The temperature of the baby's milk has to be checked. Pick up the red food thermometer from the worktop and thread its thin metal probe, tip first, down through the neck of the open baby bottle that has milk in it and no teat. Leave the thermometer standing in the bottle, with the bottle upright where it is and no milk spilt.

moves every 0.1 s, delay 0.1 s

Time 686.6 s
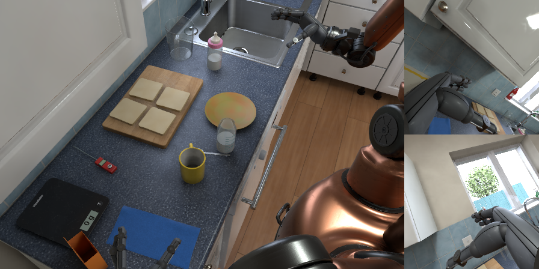C551 R551624443405505470470463588081t513490603i518589604m503590605r489590602e616566407 L477644309518499598598498482081t513510603i518411604m503411605r489410602e518576269

hold
R500502500 L500502500
R500507500e500507500 L500507500e500507500
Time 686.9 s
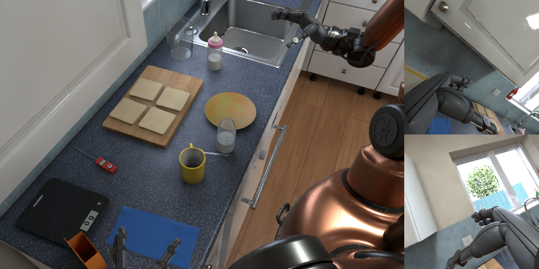C551 R551625443405505470470463588081t513490603i518589604m503590605r489590602e616566408 L477644309518499598598498482081t513510603i518411604m503411605r489410602e518576269

R500514500e500515499 L500514500e501514500
R500520500e500520500 L500520500e500520500
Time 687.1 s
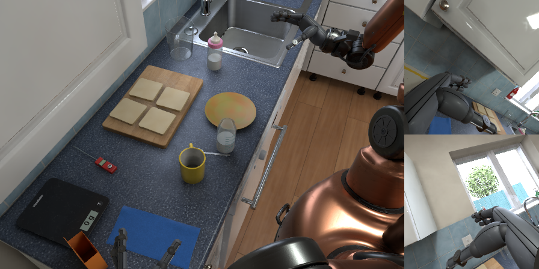C551 R551628443405505470470463588081t513490603i518589604m503590605r489590602e616570408 L477647309517499598598498482081t513510603i518411604m503411605r489410602e518579269

R500524500e499523504 L500524500e496524500
R500525500e499523505 L500524500e496524500
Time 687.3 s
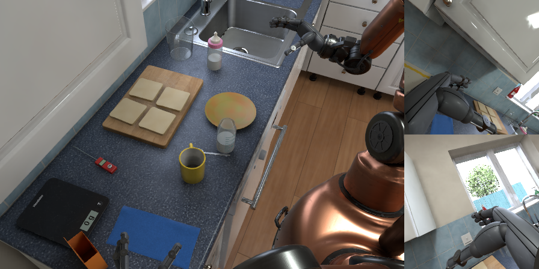C551 R551633443405505470471463588081t513490603i518589604m503590605r489590602e616575409 L477652309518499598598498482081t513510603i518411604m503411605r489410602e517585269

R500522500e500521502 L500522500e499521500
R501519500e500520499 L500520500e500520500
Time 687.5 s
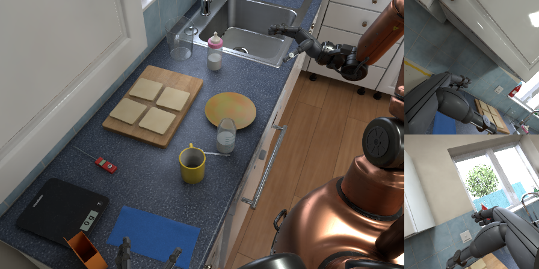C551 R550639443405505470470463588081t513490603i518589604m503590605r489590602e616579409 L477658309518499598598498482081t513510603i518411604m503411605r489410602e516589269

R501519499e500520499 L501519499e501520500
R500519499e500520499 L500519499e501519500
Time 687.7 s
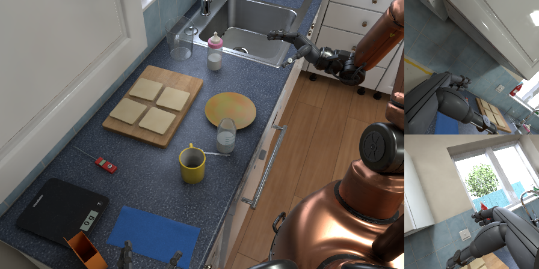C551 R551643443405505470470463588081t513490603i518589604m503590605r489590602e615584409 L477662309517499598598498482081t513510603i518411604m503411605r489410602e516594269

R500520500e500520500 L500520500e500520500
R500519501e500520499 L500519500e501519500
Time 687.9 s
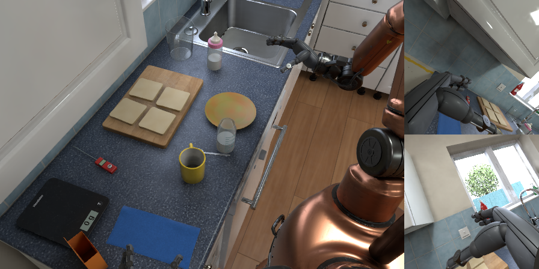C551 R551647443405505470470463588081t513490603i518589604m503590605r489590602e615588409 L477666309518499598598498482081t513510603i518411604m503411605r489410602e516598269

R500519500e501520499 L500519500e501520500
R500520500e501520499 L500520500e500520500
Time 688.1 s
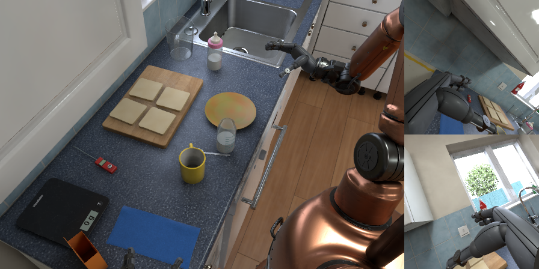C551 R551651443405505470470463588081t513490603i518589604m503590605r489590602e616593409 L477671309518499598598498482081t513510603i518411604m503411605r489410602e517603269

R501518500e500519497 L500518500e502519500
R500512500e501515493 L500512500e506514499
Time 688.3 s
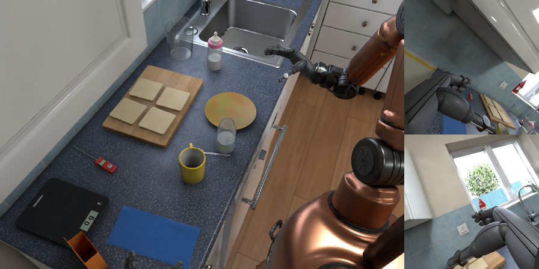C551 R551656443405505470470463588081t513490603i518589604m503590605r489590602e616597408 L477675309517499598598498482081t513510603i518411604m503411605r489410602e517607269

hold
hold
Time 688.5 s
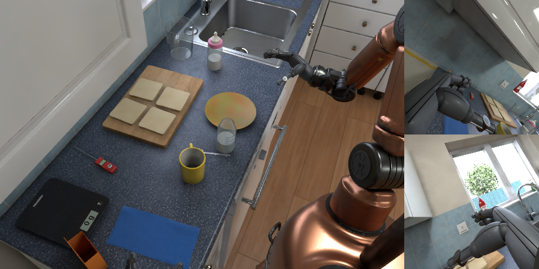C551 R551657443405505470470463588081t513490603i518589604m503590605r489590602e616599407 L477676309517499598598498483081t513510603i518411604m503411605r489410602e518609269

hold
hold
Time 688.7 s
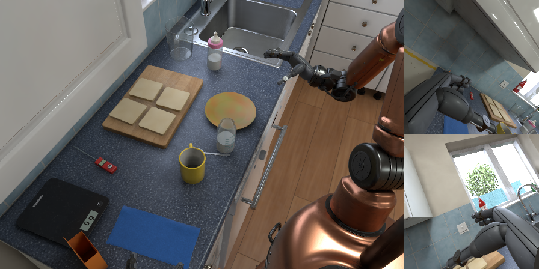C551 R551657443405505470470463588081t513490603i518589604m503590605r489590602e616599407 L477676309517499598598498482081t513510603i518411604m503411605r489410602e518608269

hold
R486505495505498499500t500505501i500495501m500494500r500494500
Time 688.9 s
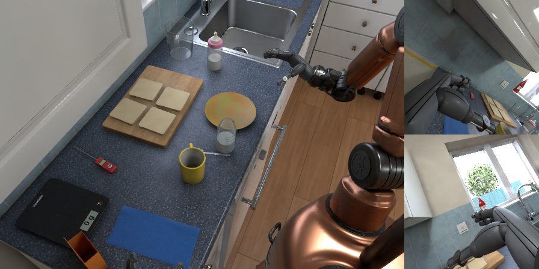C551 R551657443405505470470463588081t513490603i518589604m503590605r489590602e616599407 L477676309518499598598498482081t513510603i518411604m503411605r489410602e518608269

R471510490511495497500t500512501i500488501m500488500r500488500
R460513488514493496500t500513501i500487501m500488500r500488500
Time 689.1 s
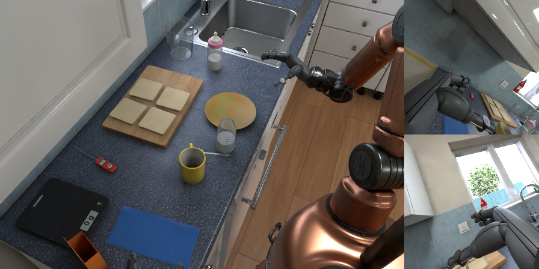C551 R545659440406509467467457584076t513495604i518583606m503584605r490584602e614600410 L477676309517499598598498483081t513510603i518411604m503411605r489410602e518608269

R455513487516493496500t500512500i500489500m500488500r500489500
R454513486517493496500t500504500i500499500m500499500r500494500
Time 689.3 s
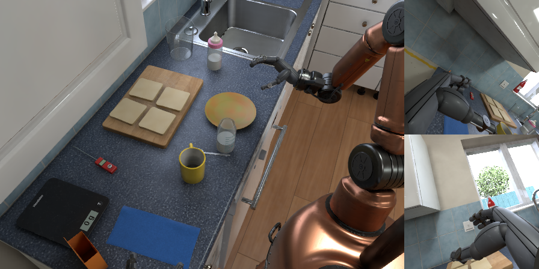C551 R535662438408516464461448576060t513503605i518575606m503576605r490576602e610603414 L477676309517499598598498482081t513510603i518411604m503411605r489410602e518608269

R454513485517492496500t501517500i500492500m500495500r500494500
R455513486517492496500t500505500i500498500m500498500r500497500
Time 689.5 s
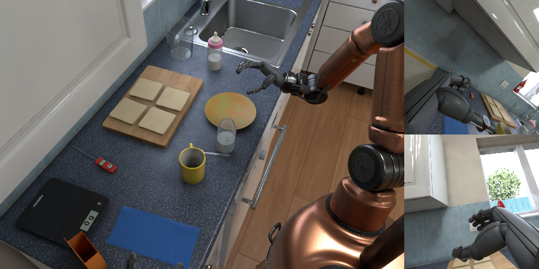C551 R525665434411523461455440566054t513508605i518573606m503575605r490573602e606606417 L477676309517499598598498482081t513510603i518411604m503411605r489410602e518608269

R455513487517493496500t501517498i500490499m500493499
R456513487517493496500t500495500i500500499m500497500
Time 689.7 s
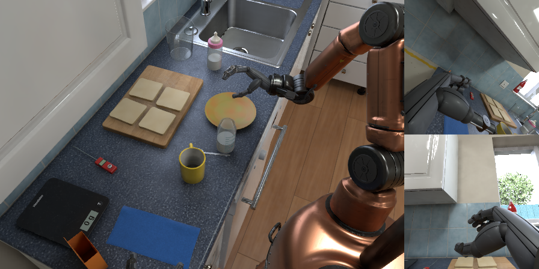C551 R515668431414531460450433556043t513515605i518569606m503572605r490571602e601608420 L477676309517499598598498483081t513510603i518411604m503411605r489410602e518608269

R457513486517493496500i500501500
R457513486517493496500t499491500
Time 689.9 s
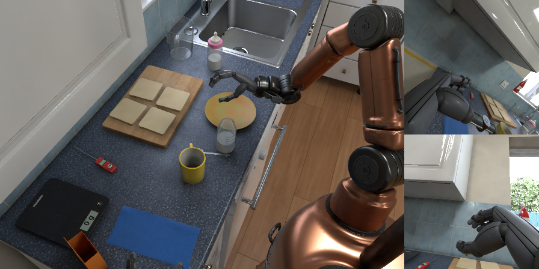C551 R505671428417538459445429544045t513512605i518569605m503570605r490571602e596611422 L477676309517499598598498483081t513510603i518411604m503411605r489410602e518608269

R458513487517493496500
R459513488517493496500
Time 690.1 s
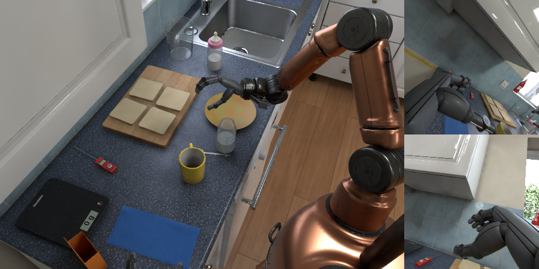C551 R496674425420546460441425531049t513509605i518570605m503570605r490571602e590613423 L477676309517499598598498483081t513510603i518411604m503411605r489410602e518608269

R460513488518493496500
R461513487518493496500
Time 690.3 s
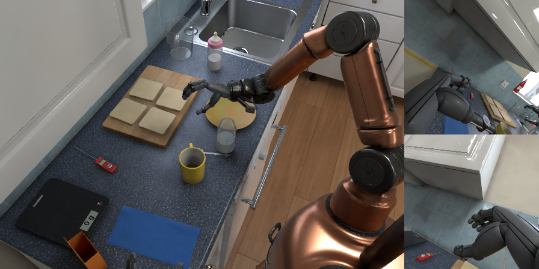C551 R487678423424553463438424518049t512508604i518570605m503570605r490571602e584616423 L477676309517499598598498483081t513510603i518411604m503411605r489410602e518608269

R462512487517494496500
R462513488517494496500
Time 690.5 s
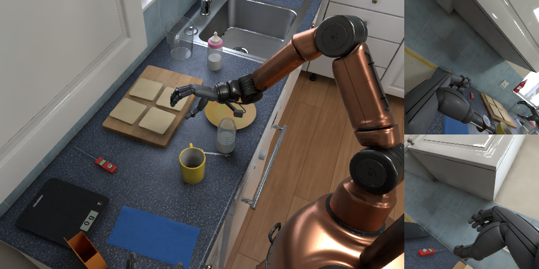C551 R479681420427560467435424505049t512508604i518570606m503570605r490571602e578618423 L477676309517499598598498483081t513510603i518411604m503411605r489410602e518608269

R463513489517494496500
R464513489518493496500
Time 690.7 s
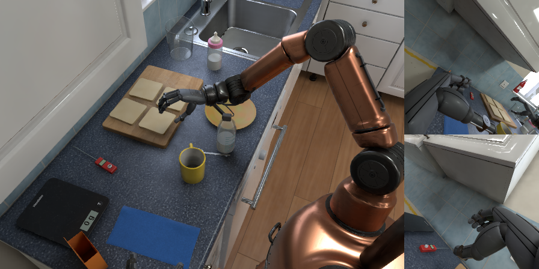C551 R471684417431566471433426492050t512508604i518570606m503570605r490571602e573621422 L477676309517499598598498483081t513510603i518411604m503411605r489410602e518608269

R466513488518493496500
R467513488517494496500
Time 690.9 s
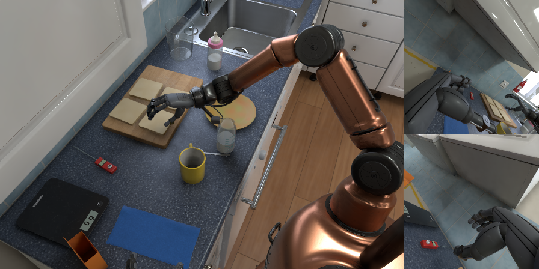C551 R463687415434572477432430478050t512508604i518570606m503570605r490571602e567623420 L477676309517499598598498483081t513510603i518411604m503411605r489410602e518608269

R467513489517494496500
R469513489517494496500
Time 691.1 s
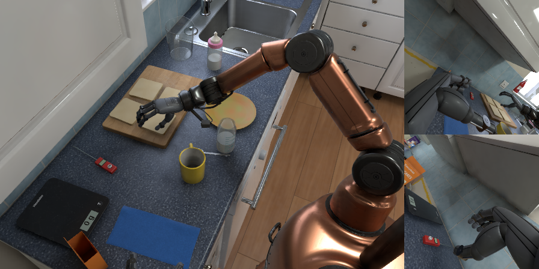C551 R456690413437576484431436467050t512508604i518570606m503570605r490571602e561626417 L477676309517499598598498483081t513510603i518411604m503411605r489410602e518608269

R470513489517494496500
R471513490518494496500
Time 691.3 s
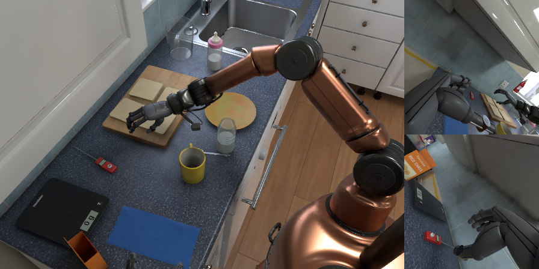C551 R451692411440579489431441458050t512508604i518570606m503570605r490571602e558627415 L477676309517499598598498483081t513510603i518411604m503411605r489410602e518608269

R471513490518494496500
R473513491517494496500
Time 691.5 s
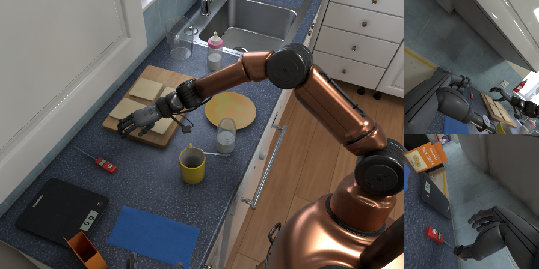C551 R443696409443582499432452445050t512508604i518570606m503570605r490571602e549632409 L477676309517499598598498483081t513510603i518411604m503411605r489410602e518608269

R475514491517494496500
R476515491518494496500
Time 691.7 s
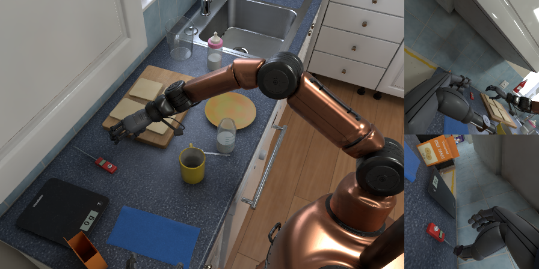C551 R439699407445583505433459439050t512508604i518570606m503570605r490571602e546633407 L477676309517499598598498483081t513510603i518411604m503411605r489410602e518608269

R477515491517494496500
R478514491517494496500
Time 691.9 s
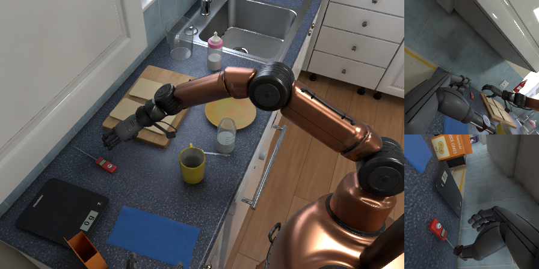C551 R433703405447584516435472429050t512508604i518570606m503570605r490571602e538640398 L477676309517499598598498483081t513510603i518411604m503411605r489410602e518608269

R479514492517495496500
R482513493516495496500
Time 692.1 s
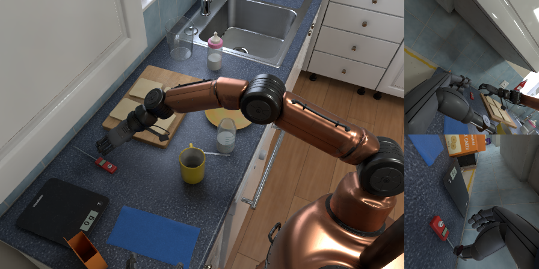C551 R428706404449583524438484424050t512508604i518570606m503570605r490571602e534645393 L477676309517499598598498483081t513510603i518411604m503411605r489410602e518608269

R486511494513496497500
R492506496508498498500
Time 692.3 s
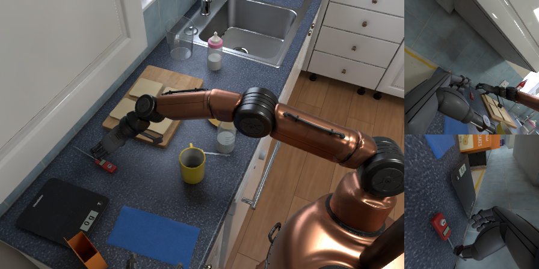C551 R425709403450581531440493420050t512508604i518570606m503570605r490571602e531651389 L477676309517499598598498483081t513510603i518411604m503411605r489410602e518608269

hold
hold
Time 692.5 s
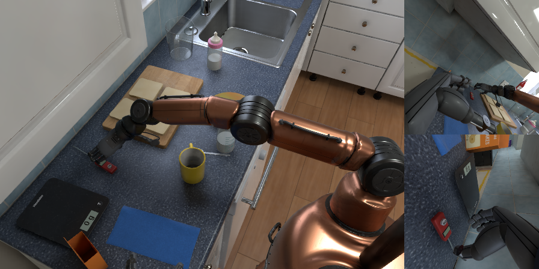C551 R424709402451581533440496420050t512508604i518570606m503570605r490571602e530653387 L477676309517499598598498482081t513510603i518411604m503411605r489410602e518608269

hold
hold
hold
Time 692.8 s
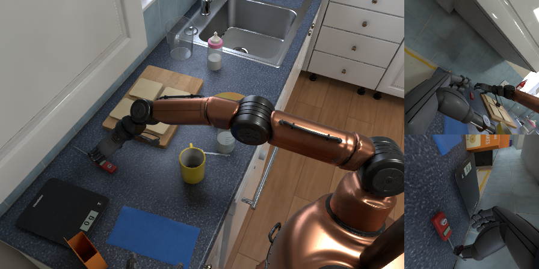C551 R424709402451581533440496420050t512508604i518570606m503570605r490571602e530653388 L477676309518499598598498482081t513510603i518411604m503411605r489410602e518608269

R498509499501500501500
R495520498502499502500
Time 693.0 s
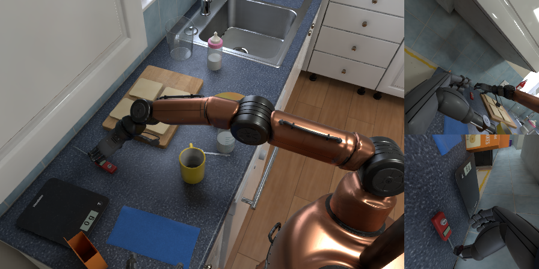C551 R424711402450580533440496420050t512508604i518570606m503570605r490571602e530654387 L477676309518499598598498482081t513510603i518411604m503411605r489410602e518608269

R495525498502499503500
R497524499502500503500
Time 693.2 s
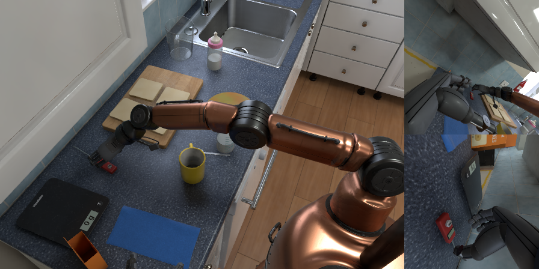C551 R422716402449579534441496419050t512508604i518570606m503570605r490571602e530659388 L477676309518499598598498482081t513510603i518411604m503411605r489410602e518608269

R499520499501500502500
R499517499
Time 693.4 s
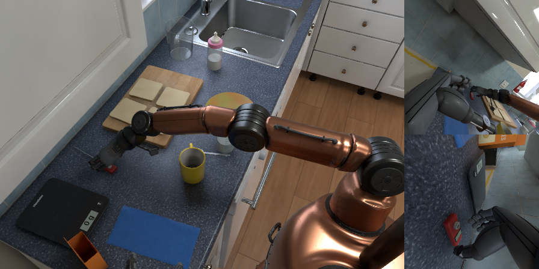C551 R422721402447578535441496420050t512508604i518570606m503570605r490571602e529662388 L477676309518499598598498482081t513510603i518411604m503411605r489410602e518608269

R499512500
R500509500
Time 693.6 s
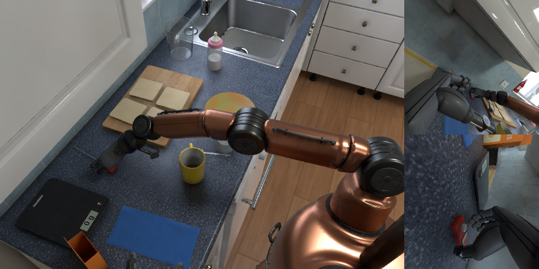C551 R422724402447578535441496420050t512508604i518570606m503570605r490571602e529665388 L477676309518499598598498482081t513510603i518411604m503411605r489410602e518608269

R501504500
hold
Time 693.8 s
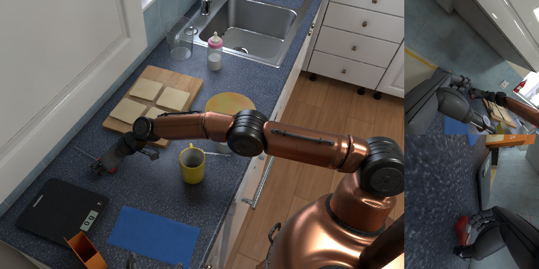C551 R422725402447577535441496420050t512508604i517570605m503570605r490571602e529666388 L477676309518499598598498482081t513510603i518411604m503411605r489410602e518608269

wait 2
Rt500506500i500495500m500495500r500495500
R500499500
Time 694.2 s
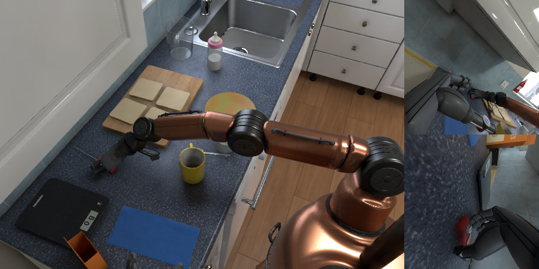C551 R422725402447578535441496420049t512508604i517570605m503570605r490571602e529666388 L477676309518499598598498482081t513510603i518411604m503411605r489410602e518608269

Rt500506500m500495500r500495500
Rt500504500i500495500m500495500r500495500
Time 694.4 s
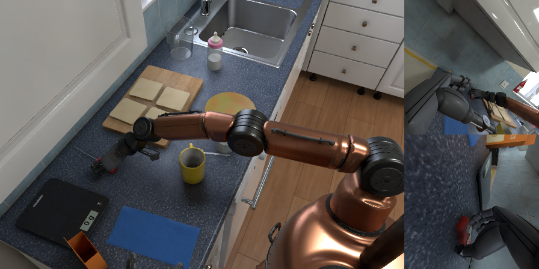C551 R422725402447578535441496420041t512513604i517566606m503566605r490567602e529666388 L477676309518499598598498482081t513510603i518411604m503411605r489410602e518608269

Rt500504500i500495500m500495500r500495500
Ri500494500m500495500r500495500
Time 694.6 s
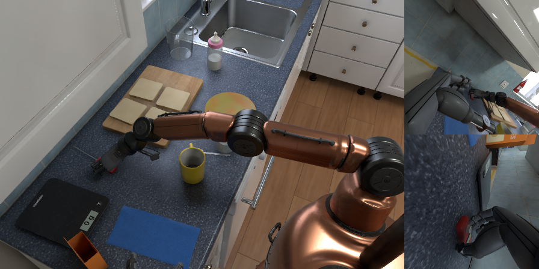C551 R422725402447578535441496420036t513515604i517564606m503563605r490564602e529666388 L477676309518499598598498482081t513510603i518411604m503411605r489410602e518608269

Rt500504500i500494500m500495500r500495500
Rt500504500i500494500m500495500r500495500
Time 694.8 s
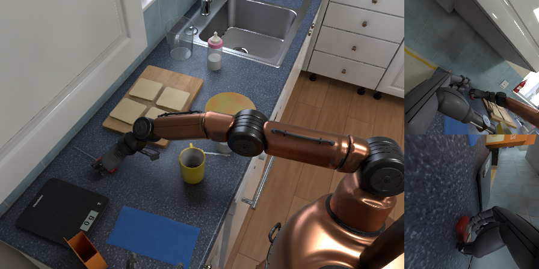C551 R422725402447578535441496420031t513517604i517560606m503560605r490561602e529666388 L477676309518499598598498482081t513510603i518411604m503411605r489410602e518608269

Rt500504500i500494500m500495500r500495500
Rt500499500i500494500m500499500r500495500
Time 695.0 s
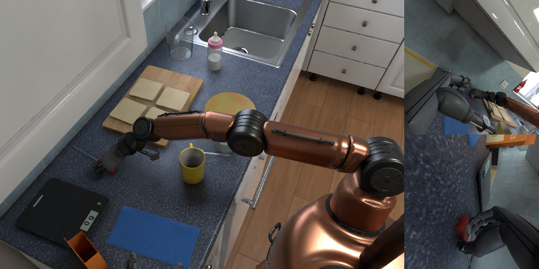C551 R422725401447578535441496420026t513519605i517557606m503558606r490558602e529666388 L477676309518499598598498482081t513510603i518411604m503411605r489410602e518608269

Rt500504499i500497499m500499499r500494500
Rt501513497i500494498m500497499
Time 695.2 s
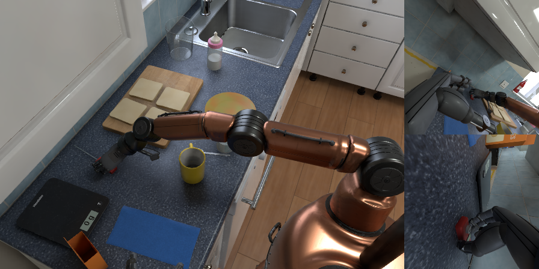C551 R422725401447578535441496420026t512517605i517555606m503557606r490555602e529666388 L477676309518499598598498482081t513510603i518411604m503411605r489410602e518608269

Rt502522494i500490496m500494498
Rt502522494i500489496
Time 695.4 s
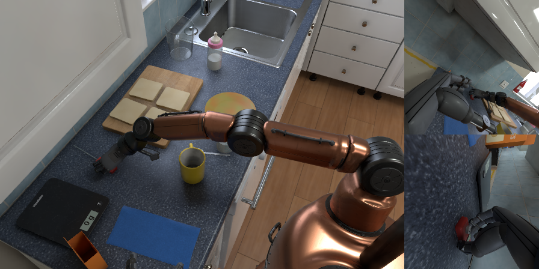C551 R422725402447578535441496420024t513520604i517556606m503556605r490552602e529666388 L477676309518499598598498482081t513510603i518411604m503411605r489410602e518608269

Ri500487496m500493498r500498500
hold
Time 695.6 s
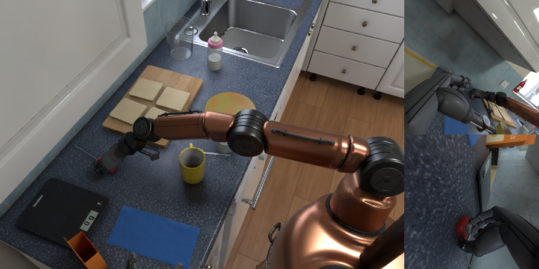C551 R422725402447578535441496420023t513521604i518556605m503556605r490551602e529666388 L477676309518499598598498482081t513510603i518411604m503411605r489410602e518608269

R501498501
R502491506
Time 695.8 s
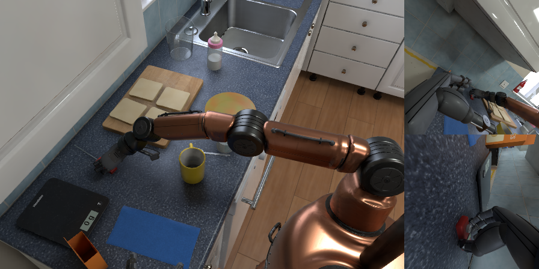C551 R422724402447578535441496420022t513521604i518556606m503556605r490550602e529665388 L477676309518499598598498482081t513510603i518411604m503411605r489410602e518608269

R505481512499500500500
R512469517497502499500
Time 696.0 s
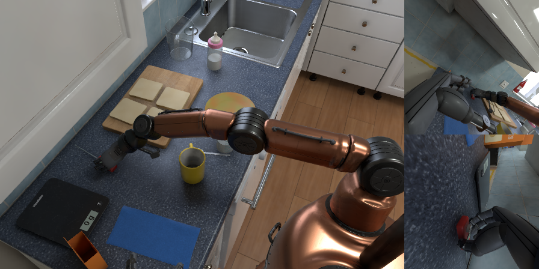C551 R423721404447578534441495420022t513521604i518556606m503556605r490550602e530662390 L477676309518499598598498482081t513510603i518411604m503411605r489410602e518608269

R519461518493504497500
R524458515489506495500e512453507
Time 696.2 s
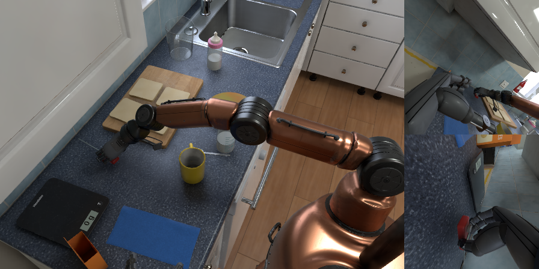C551 R427713408450580532439493421022t513521604i518556606m503555605r490550602e532652393 L477676309518499598598498482081t513510603i518411604m503411605r489410602e518608269

R526461513486508493500t501513496i499489497m501496498
R527462510485508492500t501514496m501495498
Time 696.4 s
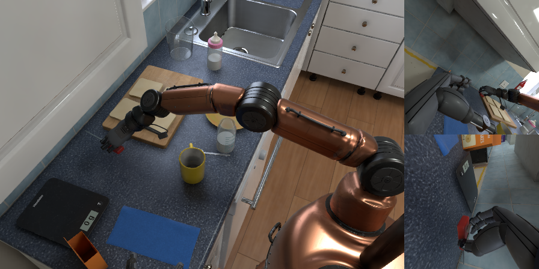C551 R432704410455586526434488426022t513521604i518556606m503555605r490550602e535642394 L477676309518499598598498482081t513510603i518411604m503411605r489410602e518608269

R529464509485508492500
R532463508485509492500
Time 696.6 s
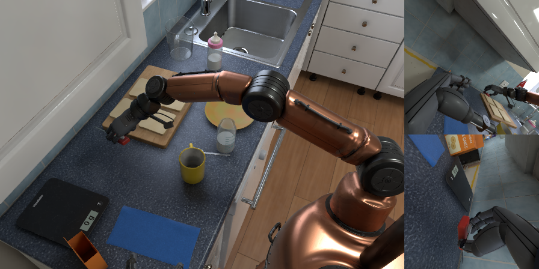C551 R439697412462591518429484432022t512521604i518556606m504555605r490550602e539635395 L477676309518499598598498482081t513510603i518411604m503411605r489410602e518608269

R534463506485509492500t502517495i499488496
R535463504484508492500t502519494i499486496m500494498
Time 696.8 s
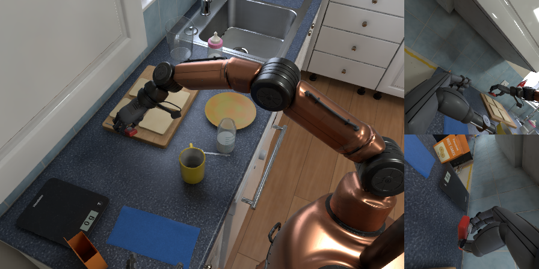C551 R444691413467593512425482437022t512521604i518556606m504555605r490550602e541631395 L477676309518499598598498482081t513510603i518411604m503411605r489410602e518608269

R536464505485508492500t502520494
R538465505485509491500
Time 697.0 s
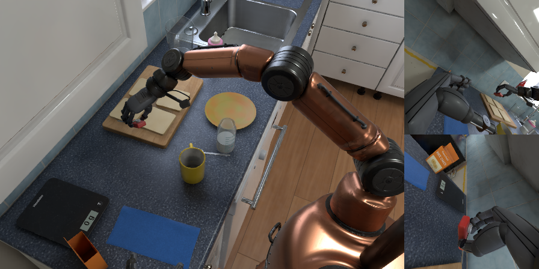C551 R454681414474597501419479445022t513521604i518556606m503555605r490550602e549620396 L477676309518499598598498482081t513510603i518411604m503411605r489410602e518608269

R539466503485509491500e525472497
R540468502486508491500
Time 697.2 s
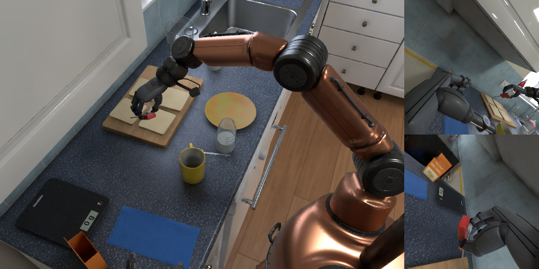C551 R463674414481598491414479454022t512521604i518556606m503555605r490550602e555613396 L477676309518499598598498482081t513510603i518411604m503411605r489410602e518608269

R541470502486509491500
R542471502486509490500
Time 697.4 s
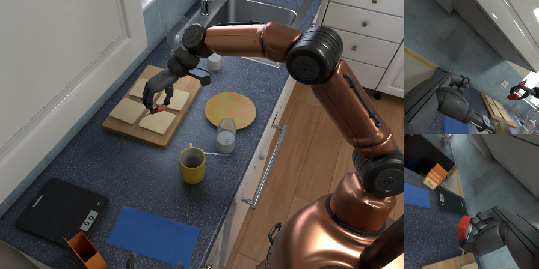C551 R472667415486597482410480462022t512521604i518556606m503555605r490550602e561608396 L477676309518499598598498482081t513510603i518411604m503411605r489410602e518608269

R542473502486509490500
R541476501486509491500
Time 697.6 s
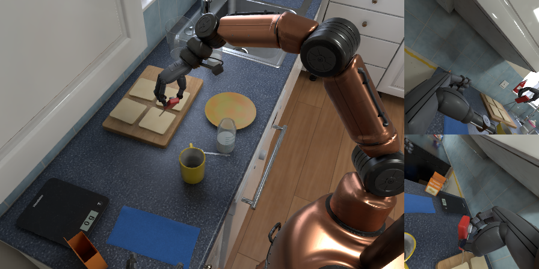C551 R479663415491596475407483468022t512521604i518556606m503555605r490550602e565605396 L477676309518499598598498482081t513510603i518411604m503411605r489410602e518608269

R541479501487509491500
R541482501487510490500t503517495i499487496
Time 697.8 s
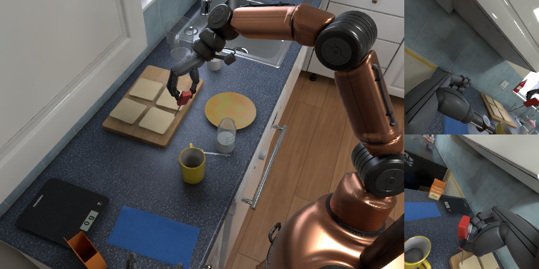C551 R490657415496593464403487478022t512521604i518556606m503555605r490550602e575600396 L477676309518499598598498482081t513510603i518411604m503411605r489410602e518608269

R541485501487510490500t503515496i499488496m500495498
R543489501487509490500t502513497i499489497m500496498
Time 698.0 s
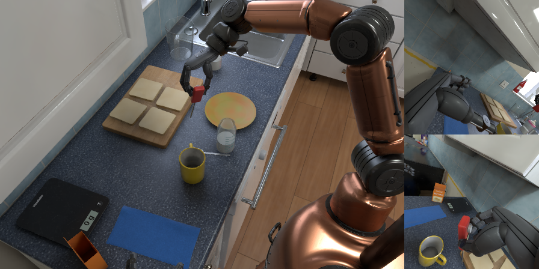C551 R499653415500589455401493487022t513521604i517556606m503555605r490550602e582597396 L477676309518499598598498482081t513510603i518411604m503411605r489410602e518608269

R544493501488509491500
R542498501491507494500t501515496
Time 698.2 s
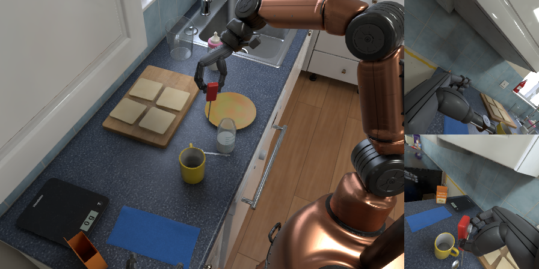C551 R509652415502585447400499494022t513521604i517556606m503555605r490550602e589595396 L477676309518499598598498482081t513510603i518411604m503411605r489410602e518608269

R537503501494503496500t502518495i500488496
R522503501t501515496i500489497
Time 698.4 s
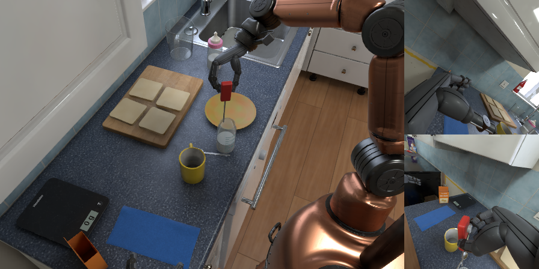C551 R518652415503582443400501497022t513521604i517556606m503555605r490550602e595594397 L477676309518499598598498482081t513510603i518411604m503411605r489410602e518608269

R507501500t501514497 L500500500
hold
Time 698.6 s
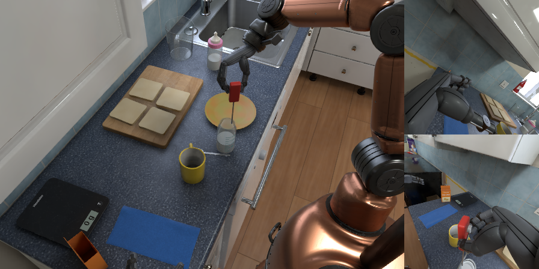C551 R519652415504582442400502497022t513521604i517556606m503555605r490550602e597593397 L477676309518499598598498482081t513510603i518411604m503411605r489410602e518608269

hold
R498508506500500501500e490502500
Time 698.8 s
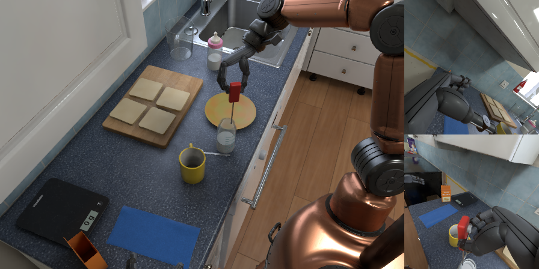C551 R519652415504582442400502497022t513521605i517556606m503555605r490550602e597593397 L477676309518499598598498482081t513510603i518411604m503411605r489410602e518608269

R496519512500500502500e482504502
R497529512501500503500e481506505
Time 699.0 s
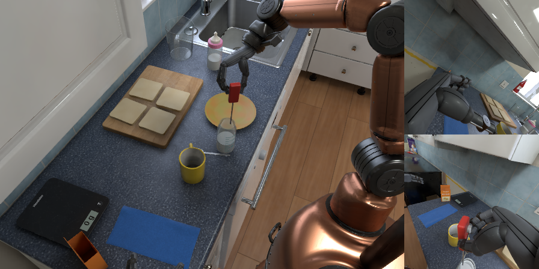C551 R519655417503582442400501497022t513521605i517556606m503555605r490550602e595594397 L477676309517499598598498482081t513510603i518411604m503411605r489410602e518608269

R500535509
R502537506501500502500
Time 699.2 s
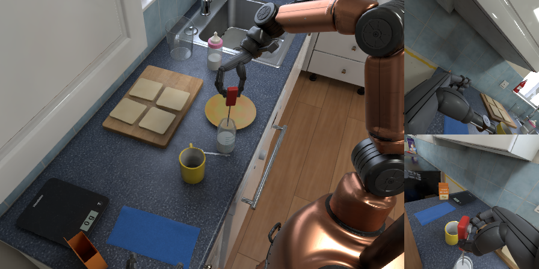C551 R518664420501582443400499497022t513521605i517556606m503555605r490550602e589596399 L477676309517499598598498482081t513510603i518411604m503411605r489410602e518608269

R501536505
R500536505501500501500
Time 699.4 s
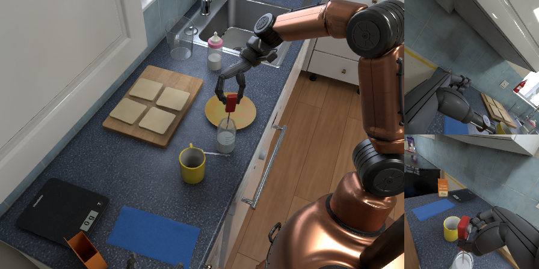C551 R518672421500582443400498496022t513521605i517556606m503555605r490550602e585598401 L477676309518499598598498482081t513510603i518411604m503411605r489410602e518608269

R500534505
R500527504501500500500
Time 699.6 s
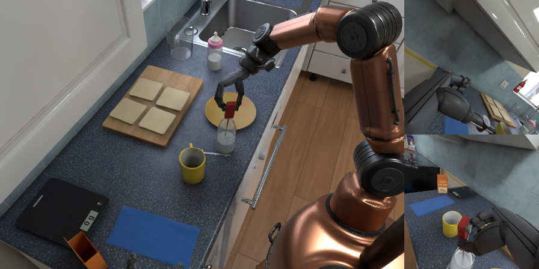C551 R518680422500583444400498496022t513521605i517556606m503555605r490550602e582600403 L477676309517499598598498482081t513510603i518411604m503411605r489410602e518608269

R500520503
R500515502
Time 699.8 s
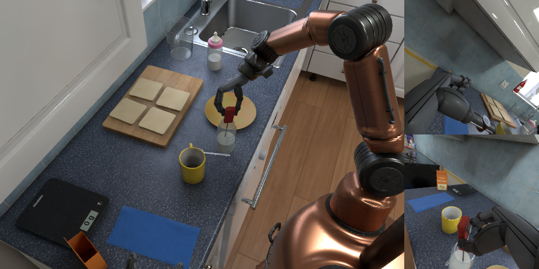C551 R518685423500583444400498496022t513521605i517556606m503555605r490550602e579602404 L477676309518499598598498482081t513510603i518411604m503411605r489410602e518608269

R500511502
R500506501
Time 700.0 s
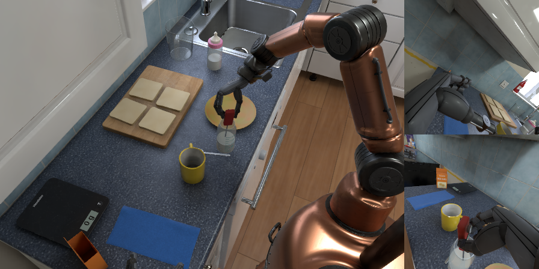C551 R518687423500583444400498496022t513521605i517556606m503555605r490550602e578603405 L477676309518499598598498482081t513510603i518411604m503411605r489410602e518608269

hold
hold
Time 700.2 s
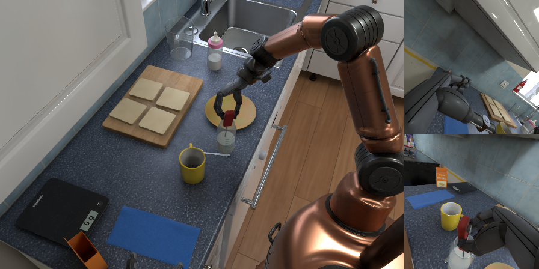C551 R518688423500583444400498496022t513521605i517556606m503555605r490550602e578604405 L477676309518499598598498482081t513510603i518411604m503411605r489410602e518608269

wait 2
R500499501t501511498i500492498m500498500
R500499502t500504499i500497499m500499500
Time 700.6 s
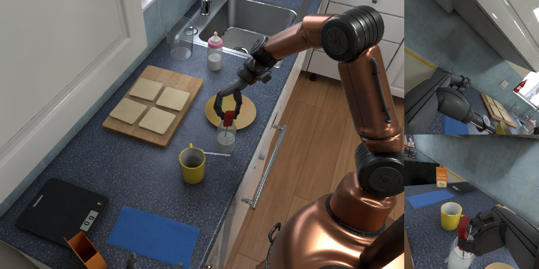C551 R518688423500583444400498496023t513521605i517556606m503555605r490550602e578604405 L477676309518499598598498482081t513510603i518411604m503411605r489410602e518608269

Rt500499500i500501500m500501500r500501500
Rt500497500i500503500m500503500r500504500
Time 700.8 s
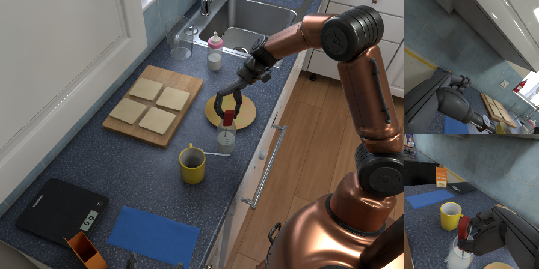C551 R518688424500583444400498496024t512520605i517557606m503555605r490550602e577604406 L477676309518499598598498482081t513510603i518411604m503411605r489410602e518608269

R500500500t500495500i500505500m500506500r500506500
R500499502t501484499i500517499m500516500r500519500
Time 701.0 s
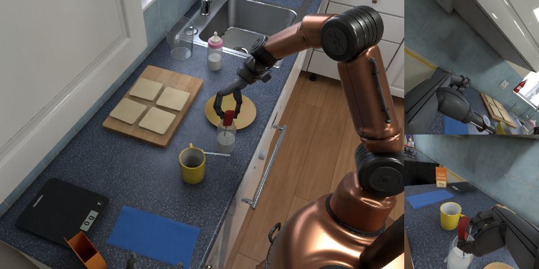C551 R518688424500583444400498496029t512518605i517559606m503558605r490553602e577604406 L477676309518499598598498482081t513510603i518411604m503411605r489410602e518608269

R500497507m500516500r500518500
R501493513t500490500m500512500r500513500
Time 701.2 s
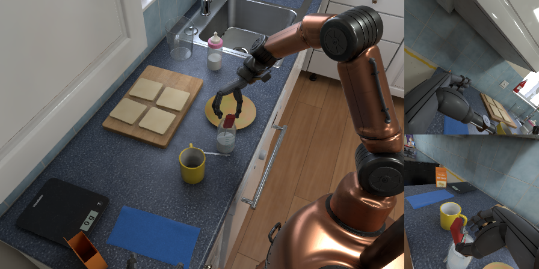C551 R518687425500583444400498496051t513507604i517571605m503569605r490566603e577604406 L477676309518499598598498482081t513510603i518411604m503411605r489410602e518608269

R507485517r500509499
R515477517e509495499
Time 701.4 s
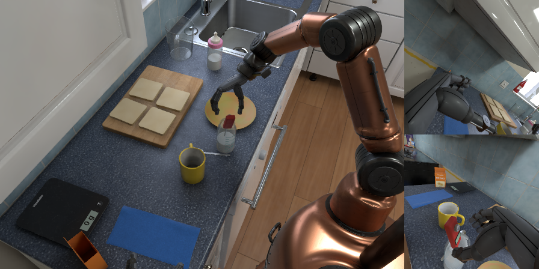C551 R519685429500583444400498496058t513504604i517575605m503574605r490571602e578604407 L477676309518499598598498482081t513510603i518411604m503411605r489410602e518608269

R522474508r500504500
R523476499
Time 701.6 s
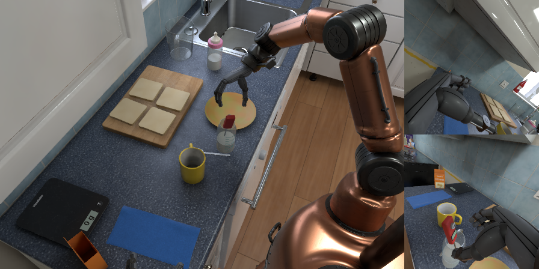C551 R524679431500583444400498497059t512504605i517575605m503574605r490575602e581602406 L477676309518499598598498482081t513510603i518411604m503411605r489410602e518608269

R515486497
hold
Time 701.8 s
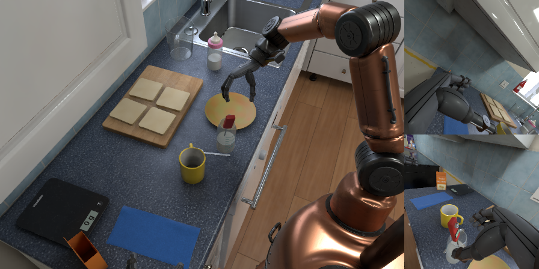C551 R527675430500583445400498496059t512504605i517575605m503574605r489575602e586600404 L477676309518499598598498482081t513510603i518411604m503411605r489410602e518608269

R500500500
hold
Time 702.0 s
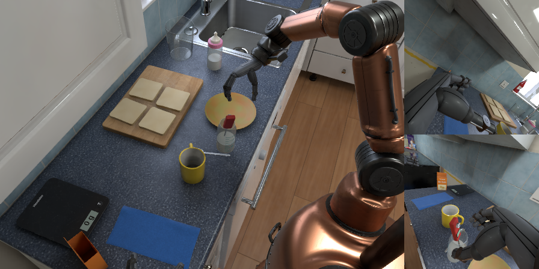C551 R527675430500583444400498496059t512504605i517575605m503574605r489575602e586600404 L477676309518499598598498482081t513510603i518411604m503411605r489410602e518608269

hold
hold
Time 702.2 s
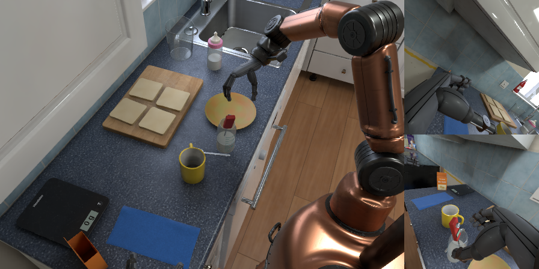C551 R527675430500583444400498496059t512504605i517575605m503574605r489575602e586600404 L477676309518499598598498482081t513510603i518411604m503411605r489410602e518608269

hold
hold
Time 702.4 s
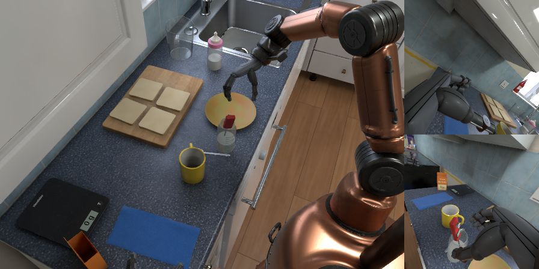C551 R527675430500583444400498496059t512504605i517575605m503574605r489575602e586600404 L477676309518499598598498482081t513510603i518411604m503411605r489410602e518608269

hold
hold
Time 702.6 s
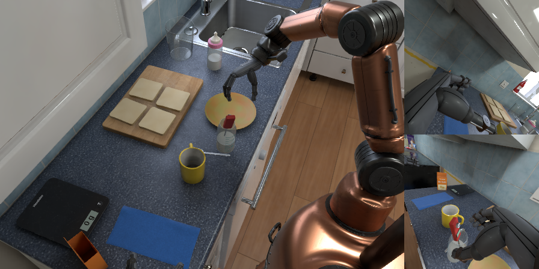C551 R527675430500583444400498496059t512504605i517575605m503574605r489575602e586600404 L477676309518499598598498482081t513510603i518411604m503411605r489410602e518608269

hold
hold
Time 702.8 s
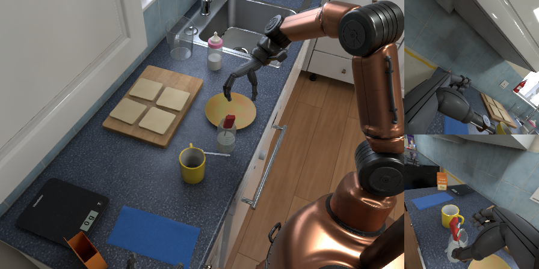C551 R527675430500583444400498496059t512504605i517575605m503574605r489575602e586600404 L477676309518499598598498482081t513510603i518411604m503411605r489410602e518608269

hold
hold
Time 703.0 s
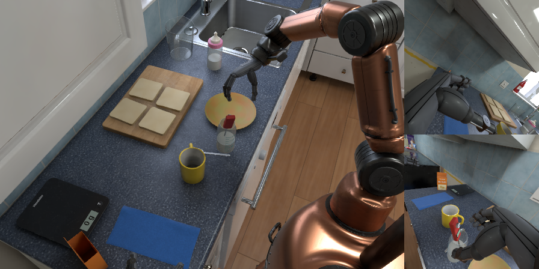C551 R527675430500583444400498496059t512504605i517575605m503574605r489575602e586600404 L477676309518499598598498482081t513510603i518411604m503411605r489410602e518608269

hold
hold
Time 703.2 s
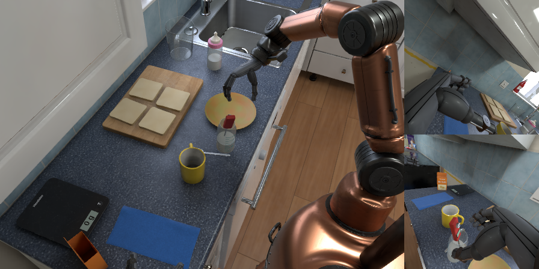C551 R527675430500583444400498496059t512504605i517575605m503574605r489575602e586600404 L477676309518499598598498482081t513510603i518411604m503411605r489410602e518608269

done
